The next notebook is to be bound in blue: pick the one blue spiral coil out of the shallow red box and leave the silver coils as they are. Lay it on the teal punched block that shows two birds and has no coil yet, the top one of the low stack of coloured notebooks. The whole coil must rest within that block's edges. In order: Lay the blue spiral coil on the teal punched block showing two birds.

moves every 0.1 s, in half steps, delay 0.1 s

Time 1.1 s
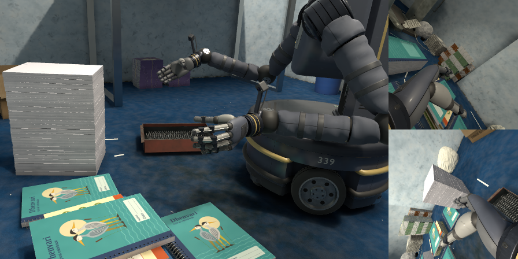C522 R477564585479507403412542522096t515488623i521606624m504606625r487607622l472604602e587571626 L506573437400505502502502600096t515512623i521394624m504394625r487393622l472396602e629567439

hold
Rt507504501i500503499m500501500
Rt537527501i501509496m500509499r500504499
Rt558557487i503525486m500522495r499513495l497504497
Rt552583467i505531479m500539482r497528485l494509493
Rt513589453i505531475m500536479r495531480l490516486
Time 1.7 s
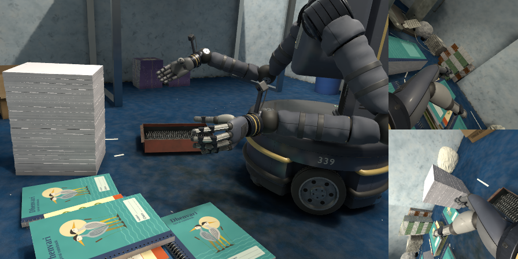C522 R477564585479507403412542522090t550510624i522614621m504616624r487611620l471605602e587571626 L506573437400505502502502600096t515512623i521394624m504394625r487393622l472396602e629567439

Rt487564462l491516485
Ri501503496m501507493r498509492l494508492
Rt489510495i500499501m501499501r500503497l497503497
Rt493498505i501489511m500474517r501489509l499499500
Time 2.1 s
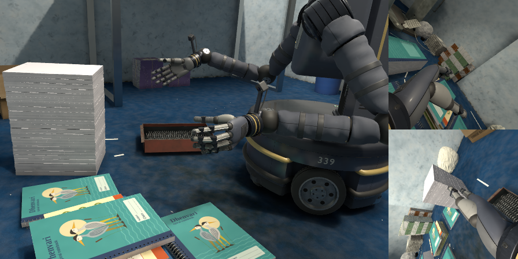C522 R477564585479507403412542522034t564598577i527643598m504651604r483641601l462618591e587571626 L506573437400505502502502600096t515512623i521394624m504394625r487393622l472396602e629567439

Rt490490513i502483513m500417515r503441520l502475513
Rt482483516i503481514m501394474r506401493l511433505
Rt478481515i502479512m501419446r506411452l516422472
Rt482490505i501489506r504452439l513446453
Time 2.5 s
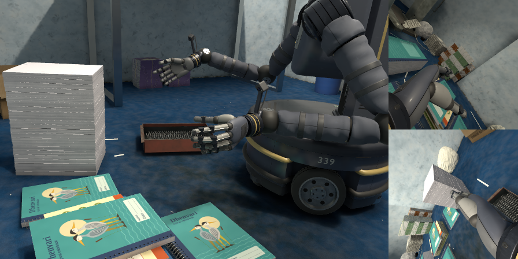C522 R477564585479507403412542522000t551592589i528625614m504572620r486585620l466590606e587571626 L506573437400505502502502600096t515512623i521394624m504394625r487393622l472396602e629567439

Rt489494502i500490504l507483458
Rt497498500m500500493l503500484
Rt500497501m500501494r500501496l501501494 Lt500499500i500501500m500501500r500501500l500501500
R498504500504498501500t500497500 L497502512492504501500t500491501i500509501m500509500r500509500l500507504
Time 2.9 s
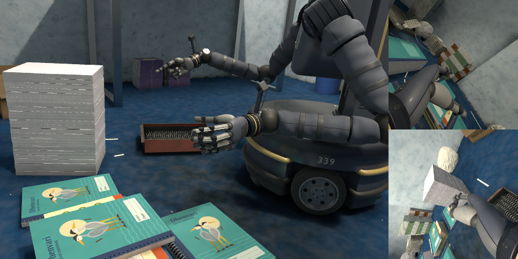C522 R477564585479507403412542522000t533581594i529611621m505540568r490537560l478537558e587571626 L506573437400505502502502600096t515512623i521394624m504394625r487393622l472396602e629567439

R496512501510494501500t500498500 L492506529482512502500t500489501i500513501m500512500r500512500l500508504
R492522503518492502500l500500498 L490510547469520504500t500485501i500514501m500512500r500512500
R490528503524490503500 L486512563459526507500t500487500i500512500m500512500r500512500l501507503
R490530501526488501500 L483514572455528506500t500487500i500512500m500512500r500512500l500508503
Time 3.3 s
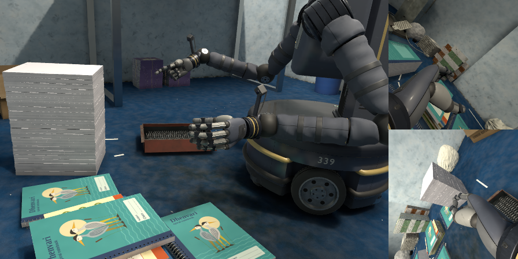C522 R476567585482514403411540522000t533578595i529610621m505541564r490538558l478537555e586569627 L504575443400504509510515598080t515501624i521407625m504405625r487404622l472403606e628567438

R490532501526488501500 L483514574455530506500t500494500i500510500m500512500r500512500l500512503
R490532503526488503500 L483514572455530508500t500494500i500505500m500505500r500505500
R490530503526488503500 L483514570453530508500t500496500i500503500m500505500r500505500l500506500e452496462
R490532499526488501500 L483512572453530506500t500492500i500503500m500501500l500503500e450494463
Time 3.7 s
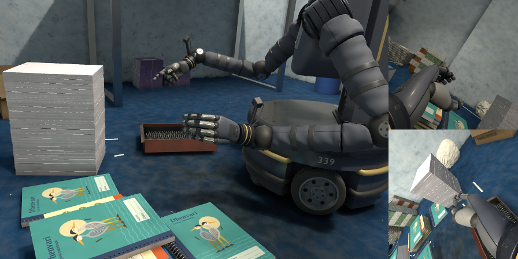C522 R474575586491532406408534521000t533578595i529610621m505541564r490538558l478537554e581566628 L501578460404505529528548583056t515490624i521420626m504418625r488418622l472415610e621567433

R492532499526488501500 L483512572453530506500t500498500i500501500m500502500e450496467
R492532501526488503500 L483512572455528506500t500491499i500505499m500503499l500501500e447496471
R492532499526488503500 L483512572455528506500t500502500i500499500m500501500e447496473
R492530499526488501500 L481510574453530506500t500502500e444494477
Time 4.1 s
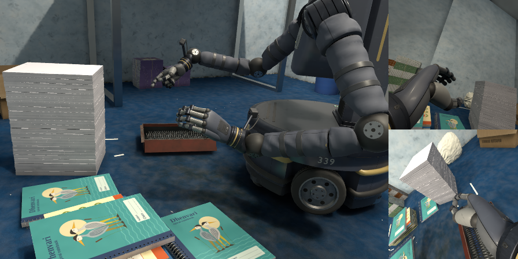C522 R472583586498550413406529518000t533578595i529610621m505541564r490538558l478537554e576563628 L497581476412514546540574554047t515484624i521422625m504420625r488420622l472418609e610567426

R492532499526488501500 L481510572453530506500
R492532499526488503500 L481508574455530506500
R494534499528488504500 L483510574455530506500
R494532499528488504500 L483510574453530506500
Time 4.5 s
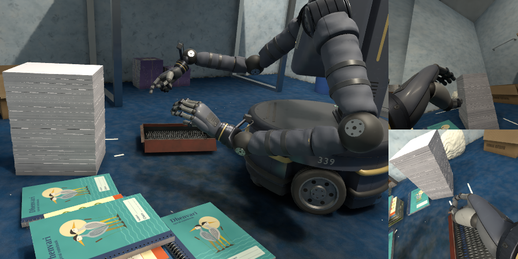C522 R471590586505566425404524514000t533578595i529610621m505541564r490538558l478537554e572560627 L493584493423528557543589516049t515485624i521421626m504421625r488420622l472418609e598566422

R494532497526488501500 L482510576453530506500
R495534495526488501500 L482510578455530506500
R497534496526488503500 L482508576455530506500
R496534498526488503500 L480508576453530506500
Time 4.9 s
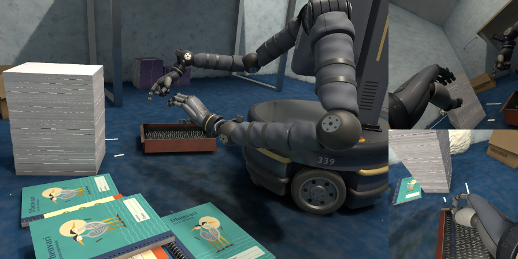C522 R470598586510579440402520510000t533578595i529610621m505541564r490538558l478537554e568558626 L490587510434545560537589475049t515485624i521421626m504421625r488420622l472418609e584565421

R496534498526488503500 L482508578453530506500
R497534496526488503500 L482508580455530506500
R499534496526488501500 L482508580455530506500
R500530498522490501500e492502485 L485506571459526505500
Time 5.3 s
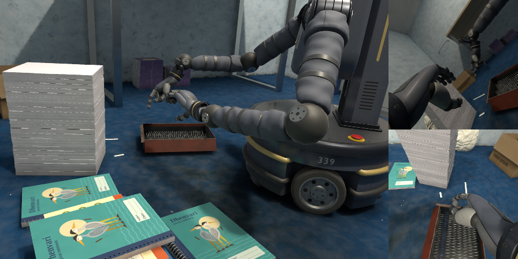C522 R469606586513590458401516504000t533578595i529610621m505541564r490538558l478537554e565557623 L486590526444562555523575438049t515485624i521421626m504421625r488420622l472418609e565562423

R500524498518492502500 L489504555467520504500
R500516498512496502500 L494502535480514501500
hold
hold
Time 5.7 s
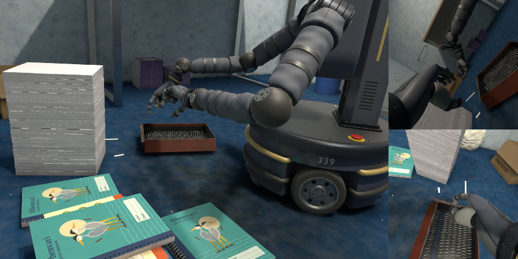C522 R469612586514595471401515500000t533578595i529610621m505541564r490538558l478537554e564557621 L484592538449573546510558419049t515485624i521421626m504421625r488420622l472418609e546555428

L502498502500500500500
hold
hold
R500504500 L500504500
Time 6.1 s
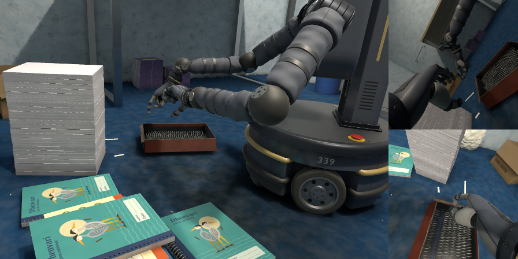C522 R469612586514595472401515500000t533578595i529610621m505541564r490538558l478537554e564557621 L484592538449573545509557418049t515485624i521421626m504421625r488420622l472418609e546555428

R500518500e500520498 L500518500e502520500
R500536498500498500500e500538498 L500536500e502538500
R500550498e500546500 L500550500e502546500
R500550500e500544498 L500552500e500546502
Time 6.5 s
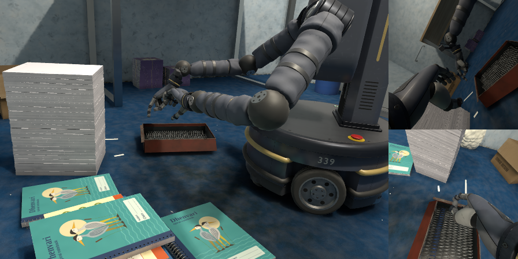C522 R469616586515595472401515500000t533578595i529610621m505541564r490538558l478537554e564561620 L484596538449573546509557419049t515485624i521421626m504421625r488420622l472418609e546559428

R500546500e500542500 L500546500e500542500
R500542500e500542500 L500542500e500542500
R500534500e500540502 L500534500e500540498
R500522500e501534504 L500522500e501532496
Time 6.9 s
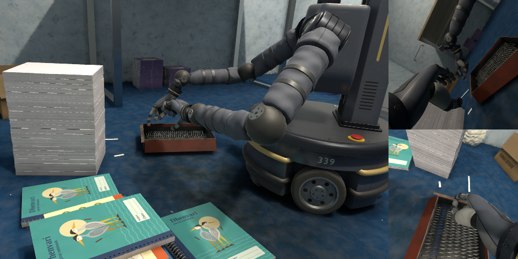C522 R469626586515595472401515500000t533578595i529610621m505541564r490538558l478537554e564571620 L484607538449573546509557419049t515485624i521421626m504421625r488420622l472418609e546568428

hold
hold
L500498500
hold
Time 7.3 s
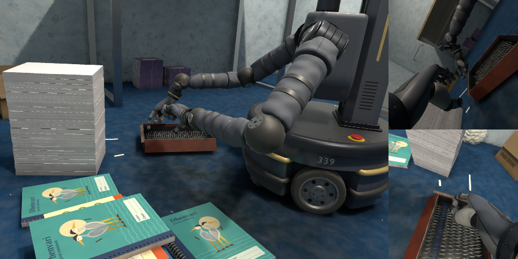C522 R469629586514595472401515500000t533578595i529610621m505541564r490538558l478537554e564575621 L484609538449573546509557419049t515485624i521421626m504421625r488420622l472418609e546572428

L500500500
R501502490 L504502502
R501504474 L509506507498502500500
R500514472 L514508516496504501500
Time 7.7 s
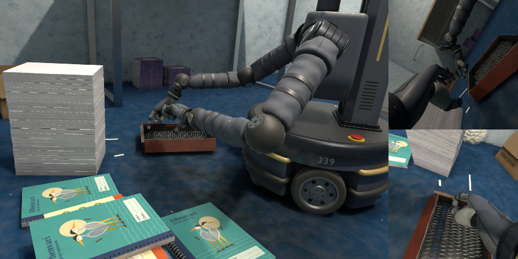C522 R469629586514595472401515500000t533578595i529610621m505541564r490538558l478537554e564575621 L484610538449573546509557419049t515485624i521421626m504421625r488420622l472418609e546573428

R500526486 L518510520494504501500
R500538498 L519514523492504501500
R500544500 L519514525492504501500
R494542497 L521514525492504501500
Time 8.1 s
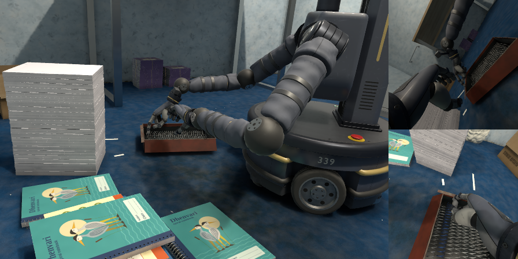C522 R469635582515595472401515500000t533578595i529610621m505541564r490538558l478537554e563576617 L488612542450575544507554416049t515485624i521421626m504421625r488420622l472418609e546575430

R482534496e481490477 L521514525494506501500
R478528497e474480479 L519512525494506501500
R486528498e478484483 L517512526492504501500
R494532499e485490488 L517512528492504501500
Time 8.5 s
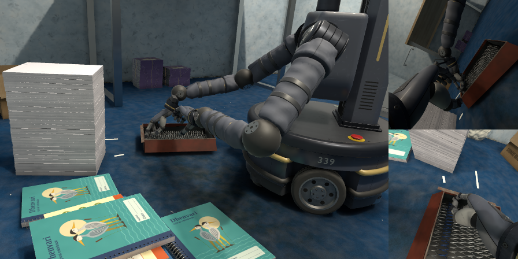C522 R467643581515595472401515499000t533578595i529609621m505541564r490538558l478537554e559575613 L492615548451576542503549413049t515485624i521421626m504421625r488420622l472418609e546578434

R498532500e489492491 L517512528494504501500
R508522503i500501500e500498502 L515510528494504501500
R520510504e517506522 L514510530492506501500
R530504506i500501500e526512534 L512508530492506501500
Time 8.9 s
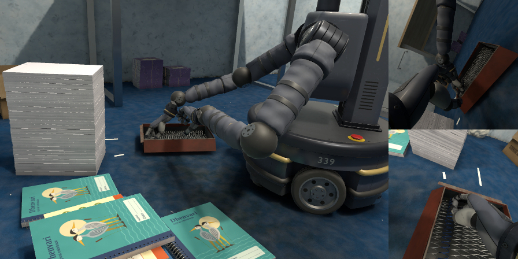C522 R466649581514595472401515500000t533578595i529609621m505541564r490538558l478537554e557573611 L495618554452578539500544410049t515485624i521421626m504421625r488420622l472418609e545581440

R530500506 L514510530492504501500
R524494505 L512508532494504501500
R514484504 L510508532494504501500
R508470503 L508508531492504501500
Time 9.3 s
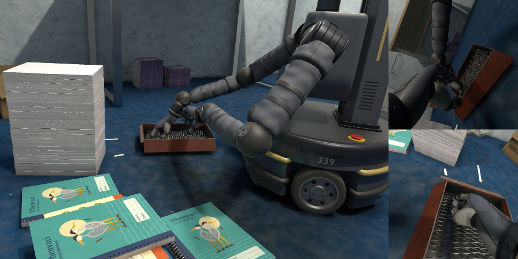C522 R472649582514595472401515500000t533578595i529610621m505541564r490538558l478537554e563575618 L498620561452580536496539408049t515485624i521421626m504421625r488420622l472418609e543583446

R508460503 L510508532492506501500
R508454513 L508506533494506501500
R511450528i499498501 L506508533494504501500
R509456543 L506508533492504501500
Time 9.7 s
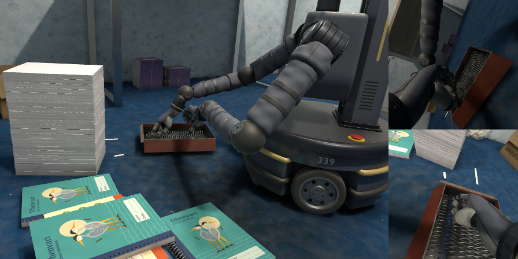C522 R474641584514595472401515500000t533578595i529611621m505541564r490538558l478537554e565573624 L500622567453582533492534406049t515485624i521421626m504421625r488420622l472418609e541584452

R505472555 L504508533492504501500
R502494561i499497501 L504506533494506501500
R500514561 L502506532494506501500
R501528555 L500508534492504501500
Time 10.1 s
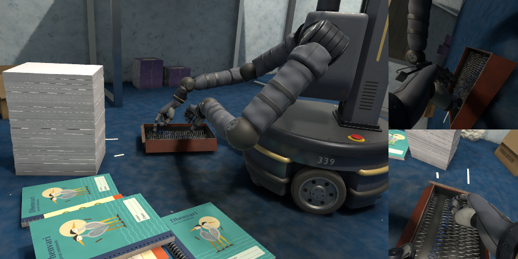C522 R475635595514595472401515500000t533578595i529611621m505541564r490538558l478537554e568570632 L501623575453583530489528405049t515485624i521421626m504421625r488420622l472418609e538585460

R500540544 L500508534492504501500
R496530528 L498510532494504501500
R487502510i500498500 L498510532494506501500
R483468506i501500500 L498510532494506501500
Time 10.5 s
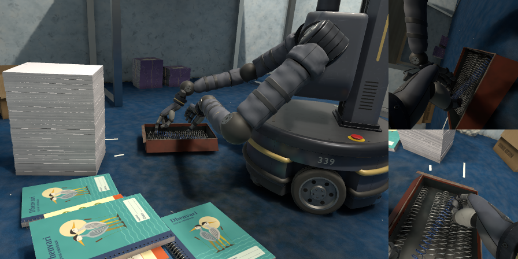C522 R475641604515595472401515500000t533578595i528609622m505541564r490538558l478537554e568571631 L501625582453584527485523404049t515485624i521421626m504421625r488420622l472418609e535584468

R487446508i501502499 L494510531494504501500
R492434517 L494516530494504501500
R493426525i500501500e505476525 L492516529
R494426535 L493520525
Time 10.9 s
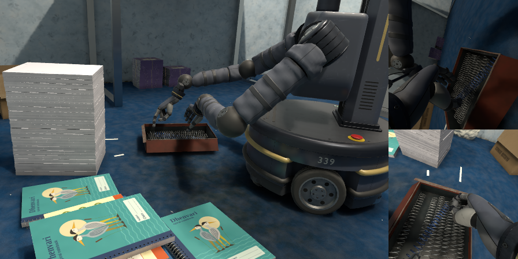C522 R472631607514595472401515500000t533578595i529610621m505541564r490538558l478537554e567567634 L500628589454585525481518403049t515485624i521421626m504421625r488420622l472418609e532582476

R496432544 L493524521
R496438548 L492526515
R498450548 L493524511
R497466536 L495520505
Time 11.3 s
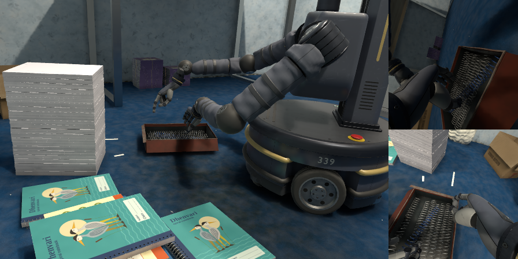C522 R471616616514595472401515500000t533578595i529610622m505541564r490538558l478537554e567561639 L498633593454585524481518403049t515485624i521421626m504421625r488420622l472418609e532582483

R500484518
hold
hold
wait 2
L491516495500498500500t500496500i500504500m500504500r500504500l500504500
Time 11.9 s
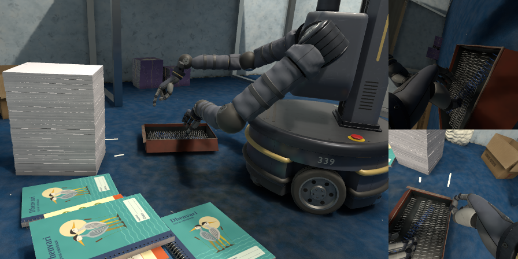C522 R471612620514595472401515500000t533578595i529610622m505541564r490538558l478537554e567558641 L498636594454585525481518403049t515485624i521421626m504421625r488420622l472418609e533582484

L483532492t500495500i500505500m500505500r500505500
L485534494i500505500m500505500r500505500l500505500
L490524499t500496500i500506500m500505500r500505500l500505500
L496514501t500496500i500506500m500505500r500505500l500505500
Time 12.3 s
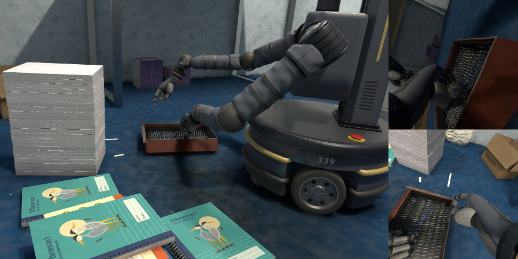C522 R471612620515595472401515500000t533578595i529610622m505541564r490538558l478537554e567558641 L495641593453585524482518403041t515481624i521425626m504425625r488425622l472422609e533582485

Li500506500m500505500r500505500l500505500
Lt500496500i500506500m500505500r500505500l500505500
Lt500496500i500506500m500505500r500505500l500505500
Lt500496500i500506500m500505500r500505500l500505500
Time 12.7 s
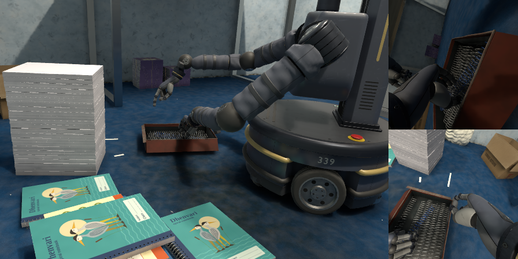C522 R471612620515595472401515500000t533578595i529610622m505541564r490538558l478537554e567558641 L494643593453585524482518403031t515478624i521432626m504431625r488431622l472428609e533582486

Lt500496500i500506500m500505500r500505500l500505500
Lt500496500i500506500m500505500r500505500l500505500
Lt499500500i500502500m500505500r500505500l500505500
Lm500505500r500505500l500505500
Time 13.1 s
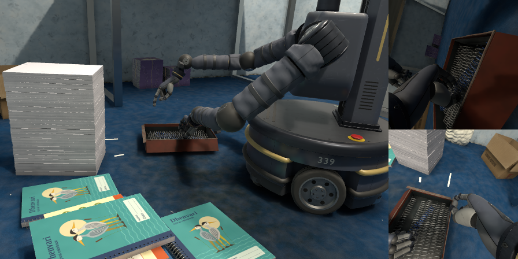C522 R471612620515595472401515500000t533578595i529610622m505541564r490538558l478537554e567558641 L494643593453585524482518403021t515474625i521438626m504437625r488437622l472435609e533582486

Lm500505500r500505500l500505500
Lt500498500i500503499m500501500r500506500l500506500
Lt501492499i500505499l500505500
L500496500t501488497i500507498m500501498
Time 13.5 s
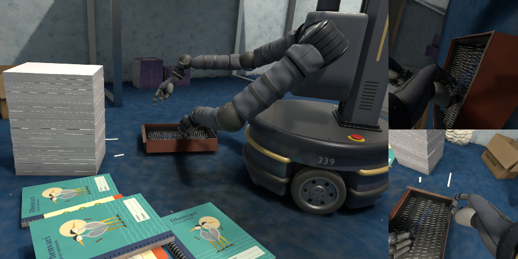C522 R471612620515595472401515500000t533578595i529610622m505541564r490538558l478537554e567558641 L495643593453585524482518403020t515476625i521439626m504441626r488443622l472441609e533582486

L496480499t501486496i500508497m500503498
L490456497500498500500
L484430484498492498500t501487497i499509497m500505499r500501500l500501500
L478418463498488498500
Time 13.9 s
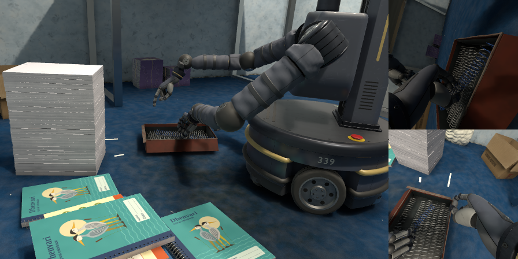C522 R471612620515595472401515500000t533578595i529610622m505541564r490538558l478537554e567558641 L494638593453585524483518403018t515473624i522439626m504440625r488446622l472444609e531581484

L477422441500484500500
L478438423498482500500
L477454412498480500500
L478464406498480500500
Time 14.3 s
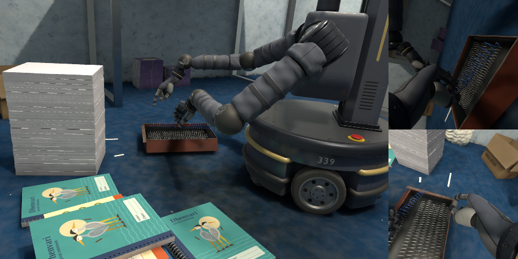C522 R471612620515595472401515500000t533578595i529610622m505541564r490538558l478537554e567558641 L489622581452586518494517402018t515473624i521439626m504441626r488447622l473445609e530580472

L478470402498480500500
L478474402498482500500
L478478400498482500500
L478480400498480500500
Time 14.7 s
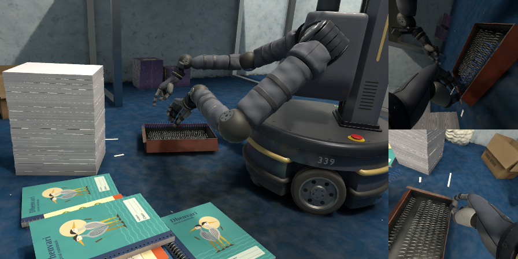C522 R471612620515595472401515500000t533578595i529610622m505541564r490538558l478537554e567558641 L484615559450586510508516402018t515473624i521439626m504441626r488447622l473445609e533578455

L478482400498480500500
L478484400498480500500
L476486400498480500500
L479488399498480500500
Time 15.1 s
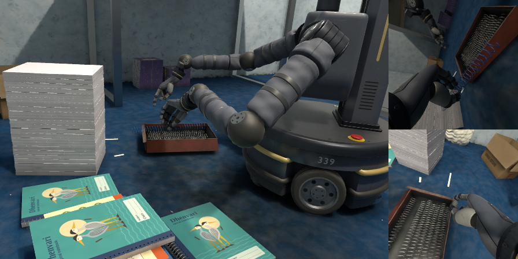C522 R471612620514595472401515500000t533578595i529610622m505541564r490538558l478537554e567558641 L479611537449586501523515404018t515473624i521439626m504441626r488447622l473445609e538574439

L479488399498480500500
L476490400498480500500
L476492400498482500500
L479492399498482500500
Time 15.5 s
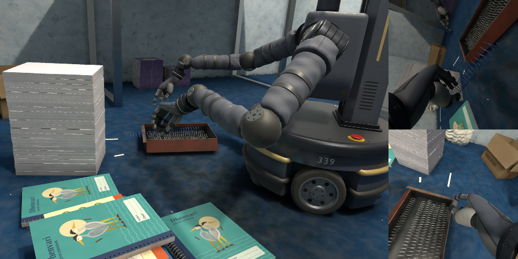C522 R471612620514595472401515500000t533578595i529610622m505541564r490538558l478537554e567558641 L474608515450586493537514408018t515473624i521439626m504441626r488447622l473445609e544568425

L479492399498480500500
L477492398498480500500
L477494398498480500500
L479496399498480500500
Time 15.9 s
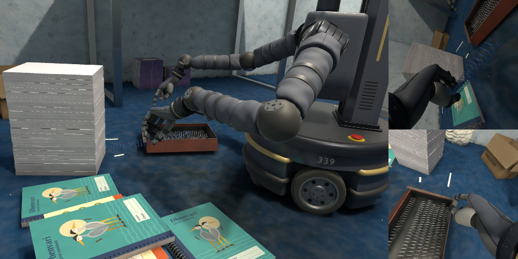C522 R471612620515595472401515500000t533578595i529610622m505541564r490538558l478537554e567558641 L470606492451586485550513414018t515473624i521439626m504441626r488447622l473445609e550558414

L477498398498480500500
L477496398498480500500
L477498398498480500500
L477498398498480500500
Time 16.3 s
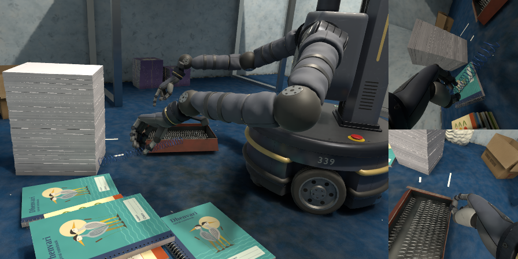C522 R471612620515595472401515500000t533578595i529610622m505541564r490538558l478537554e567558641 L465606469455586476562511422018t515473624i521439626m504441626r488447622l473445609e556549406

L477502398498480500500
L477502398498480500500
L477504398498480500500
L477506398496482499500
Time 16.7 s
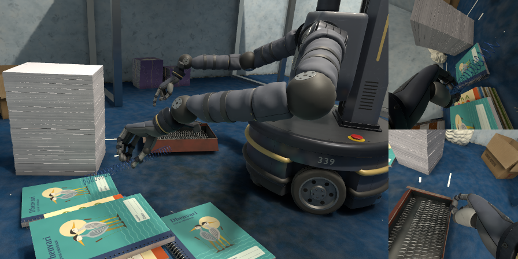C522 R471612620515595472401515500000t533578595i529610622m505541564r490538558l478537554e567558641 L460606447459586469573511433018t515473624i521439626m504441626r488447622l473445609e559541403

L476510400498482500500
L476512400498480500500
L476516400498480500500
L476518406498482500500
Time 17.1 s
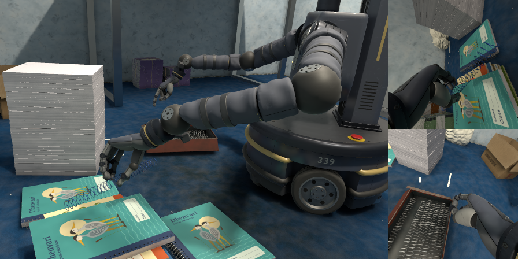C522 R471612620514595472401515500000t533578595i529610622m505541564r490538558l478537554e567558641 L455608424464586462582509444018t515473624i521439626m504441626r488447622l473445609e560538402

L480518421498484500500
L485516444498488500500
L494510471t500487497i500508498m501505497
hold
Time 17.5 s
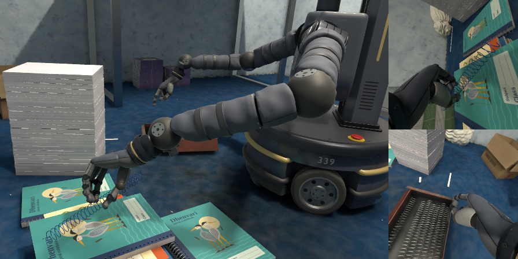C522 R471612620515595472401515500000t533578595i529610622m505541564r490538558l478537554e567558641 L451612407469585458588508454018t515473624i521439626m504441626r488447622l473445609e558541403

L500498500
hold
hold
hold
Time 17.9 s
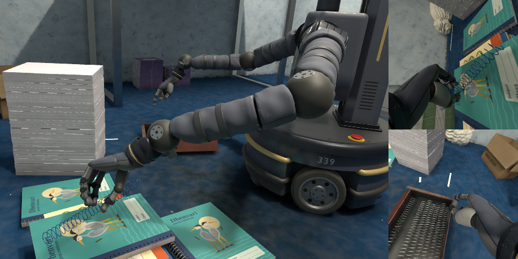C522 R471612620515595472401515500000t533578595i529610622m505541564r490538558l478537554e567558641 L451612406470585457588508454018t515473624i522440626m505441625r488447622l473445609e558541403

hold
hold
hold
hold
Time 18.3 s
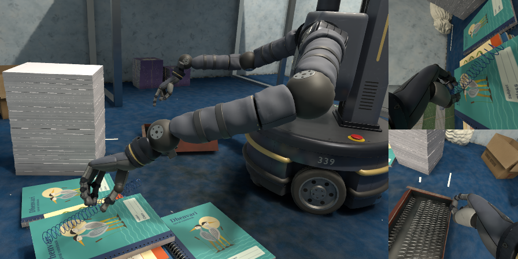C522 R471612620515595472401515500000t533578595i529610622m505541564r490538558l478537554e567558641 L451612406470585457588508454018t515473624i522440626m505441625r488447622l473445609e558541403

hold
hold
hold
hold
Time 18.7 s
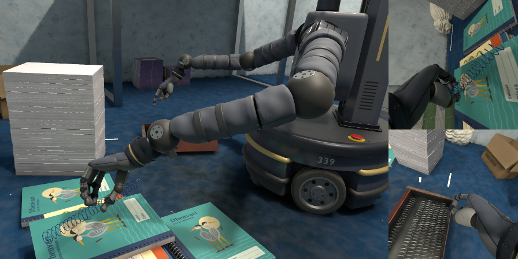C522 R471612620515595472401515500000t533578595i529610622m505541564r490538558l478537554e567558641 L451612406470585457588508454018t515473624i522440626m505441625r488447622l473445609e558541403

Lt502487497m500505498
hold
hold
L500514498502498500500
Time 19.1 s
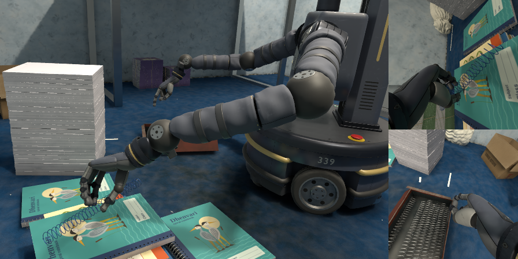C522 R471612620515595472401515500000t533578595i529610622m505541564r490538558l478537554e567558641 L451612406470585457588508454018t515473624i522440626m505441625r488447622l473445609e558541403

L500528498504496499500
L500540498504496499500
L500540498504496499500
L500536498502496498500e493514509
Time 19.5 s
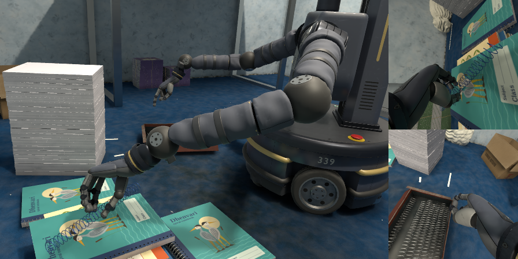C522 R471612620515595472401515500000t533578595i529610622m505541564r490538558l478537554e567558641 L451617406471586459589509456018t515473624i522440626m505441625r488447622l473445609e558545404

L500526500
L500520500
L500520500
hold
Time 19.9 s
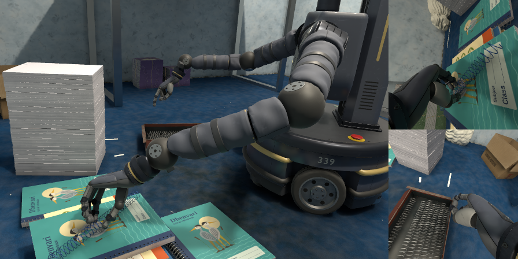C522 R471612620515595472401515500000t533578595i529610622m505541564r490538558l478537554e567558641 L451624406472587459590509458018t515473624i522440626m505441625r488447622l473445609e556548406

hold
L502506500
hold
hold
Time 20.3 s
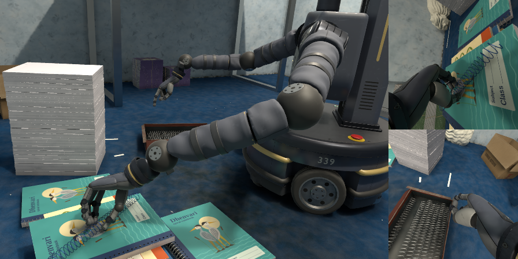C522 R471612620514595472401515500000t533578595i529610622m505541564r490538558l478537554e567558641 L451625406472587459590509458018t515473624i522440626m505441625r488447622l473445609e556549406

hold
hold
Lt501490498i499506498m500503499
Lt500497500i500502500m500501500
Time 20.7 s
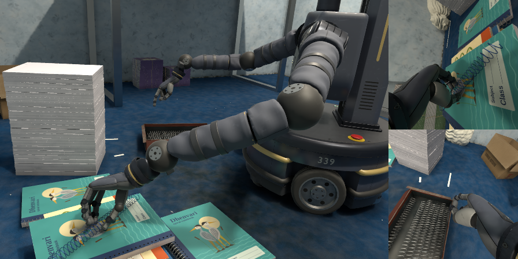C522 R471612620514595472401515500000t533578595i529610622m505541564r490538558l478537554e567558641 L451625406472587459590509458018t515473624i522440626m504441625r488447622l473445609e556549406

Lt500501500i500499500m500499500r500499500l500499500
Lt500502500i500497500m500497500r500497500l500497500
Lt500503500i500496500m500496500r500496500l500496500
Lt500504500i500495500m500494500r500494500l500494500
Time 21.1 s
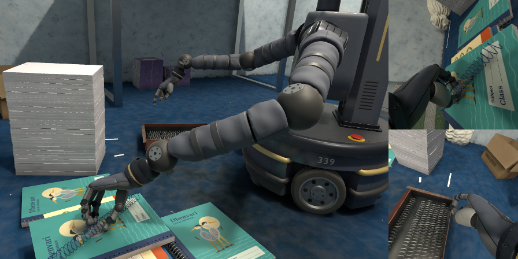C522 R471612620514595472401515500000t533578595i529610622m505541564r490538558l478537554e567558641 L451625406472587459590509458021t515475625i522438626m504440625r488446622l473444609e556549406

Lt500503500i500494500m500492500r500489500l500488500
Lt500500499i500496499m500495500r500492500
Lr500491500l500492500
Ll500496500
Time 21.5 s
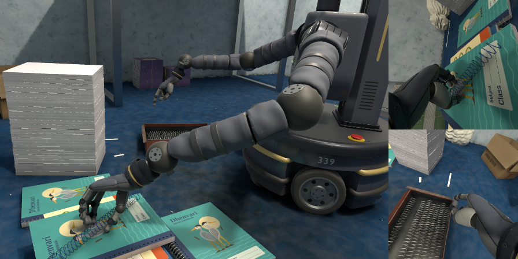C522 R471612620515595472401515500000t533578595i529610622m505541564r490538558l478537554e567558641 L451626406472587459590509458031t515478625i521432626m504432625r488436622l473433609e556549407

Lt500498500r500497500
hold
hold
hold
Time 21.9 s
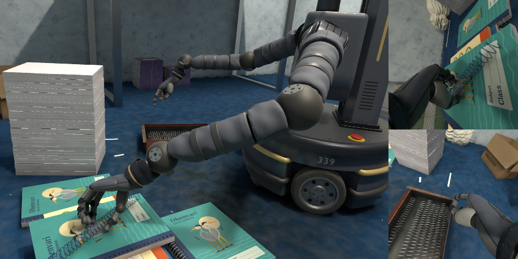C522 R471612620515595472401515500000t533578595i529610622m505541564r490538558l478537554e567558641 L451626406472587459590509458029t515476624i522432625m504432625r488431622l473429609e556549407

L500498500t500502500i499497500m500497500r500497500l500497500
L500494498t500510500i499489500m500489500r500489500l500490500
L500480498t500518500i500482500m500481500r500481500l500484500
L502464498
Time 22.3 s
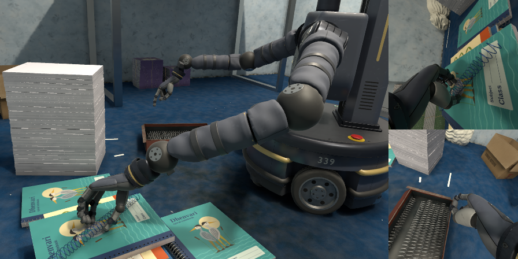C522 R471612620515595472401515500000t533578595i529610622m505541564r490538558l478537554e567558641 L451625405472587459590509458034t515478624i521428625m504428625r488428622l473426610e556549406

L511440491t500510500i500491500
L523422481
L538424467l500498500
L554440454
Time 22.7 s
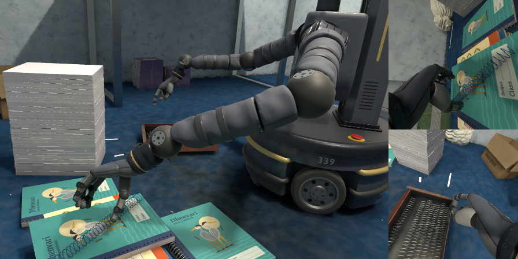C522 R471612620515595472401515500000t533578595i529610622m505541564r490538558l478537554e567558641 L452615404472587459590509458065t515493624i521413625m504413625r488412622l473413609e559539402

L563458445l500498500
L568472444
L563484447
L552490456
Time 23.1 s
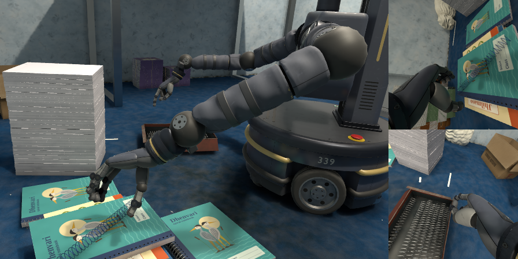C522 R471612620515595472401515500000t533578595i529610622m505541564r490538558l478537554e567558641 L466603392472587459590509458066t515494624i521413625m504412625r488412622l473411609e567518398

L531498476
hold
L502502500
hold
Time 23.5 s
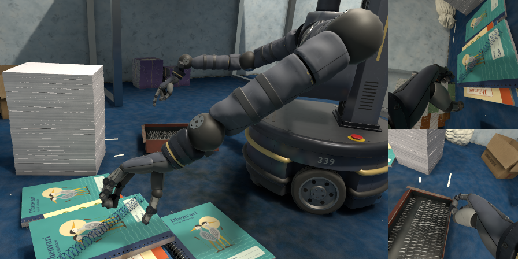C522 R471612620515595472401515500000t533578595i529610622m505541564r490538558l478537554e567558641 L473602386472587459590509458066t515494624i521413625m504412625r488412622l473412609e571513397

hold
hold
hold
hold
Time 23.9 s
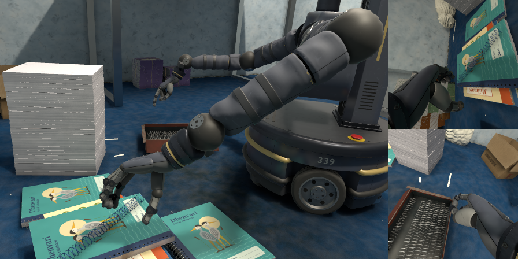C522 R471612620515595472401515500000t533578595i529610622m505541564r490538558l478537554e567558641 L473602386472587459590509458066t515494624i521413625m504412625r488412622l473412609e571513397

hold
hold
hold
hold
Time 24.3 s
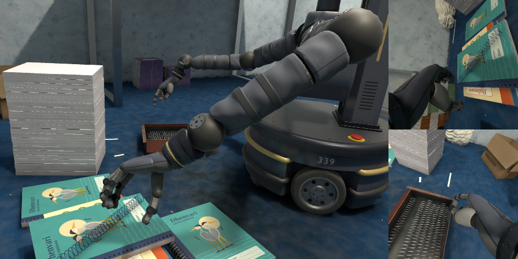C522 R471612620515595472401515500000t533578595i529610622m505541564r490538558l478537554e567558641 L473602386472587459590509458066t515494624i521413625m504412625r488412622l473412609e571513397

hold
hold
hold
hold
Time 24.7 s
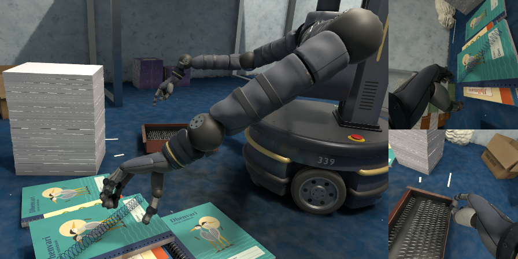C522 R471612620515595472401515500000t533578595i529610622m505541564r490538558l478537554e567558641 L473602386472587459590509458066t515494624i521413625m504412625r488412622l473412609e571513397

hold
hold
hold
hold
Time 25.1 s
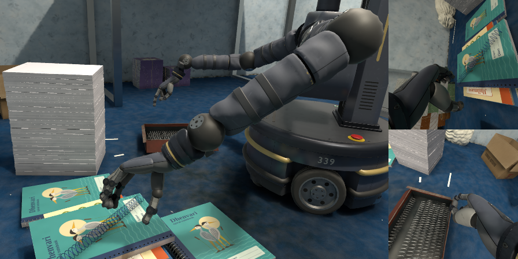C522 R471612620515595472401515500000t533578595i529610622m505541564r490538558l478537554e567558641 L473602386472587459590509458066t515494624i521413625m504412625r488412622l473412609e571513397

hold
hold
hold
hold
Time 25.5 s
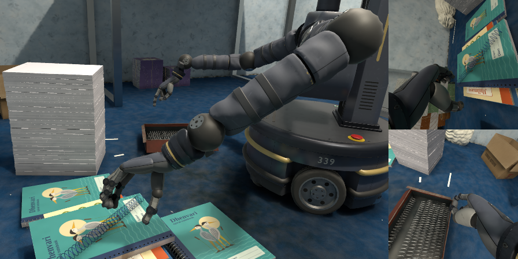C522 R471612620515595472401515500000t533578595i529610622m505541564r490538558l478537554e567558641 L473602386472587459590509458066t515494624i521413625m504412625r488412622l473412609e571513397

hold
hold
hold
hold
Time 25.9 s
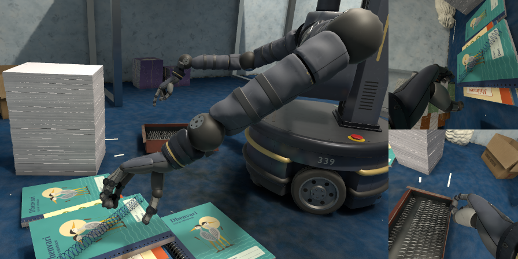C522 R471612620515595472401515500000t533578595i529610622m505541564r490538558l478537554e567558641 L473602386472587459590509458066t515494624i521413625m504412625r488412622l473412609e571513397

done
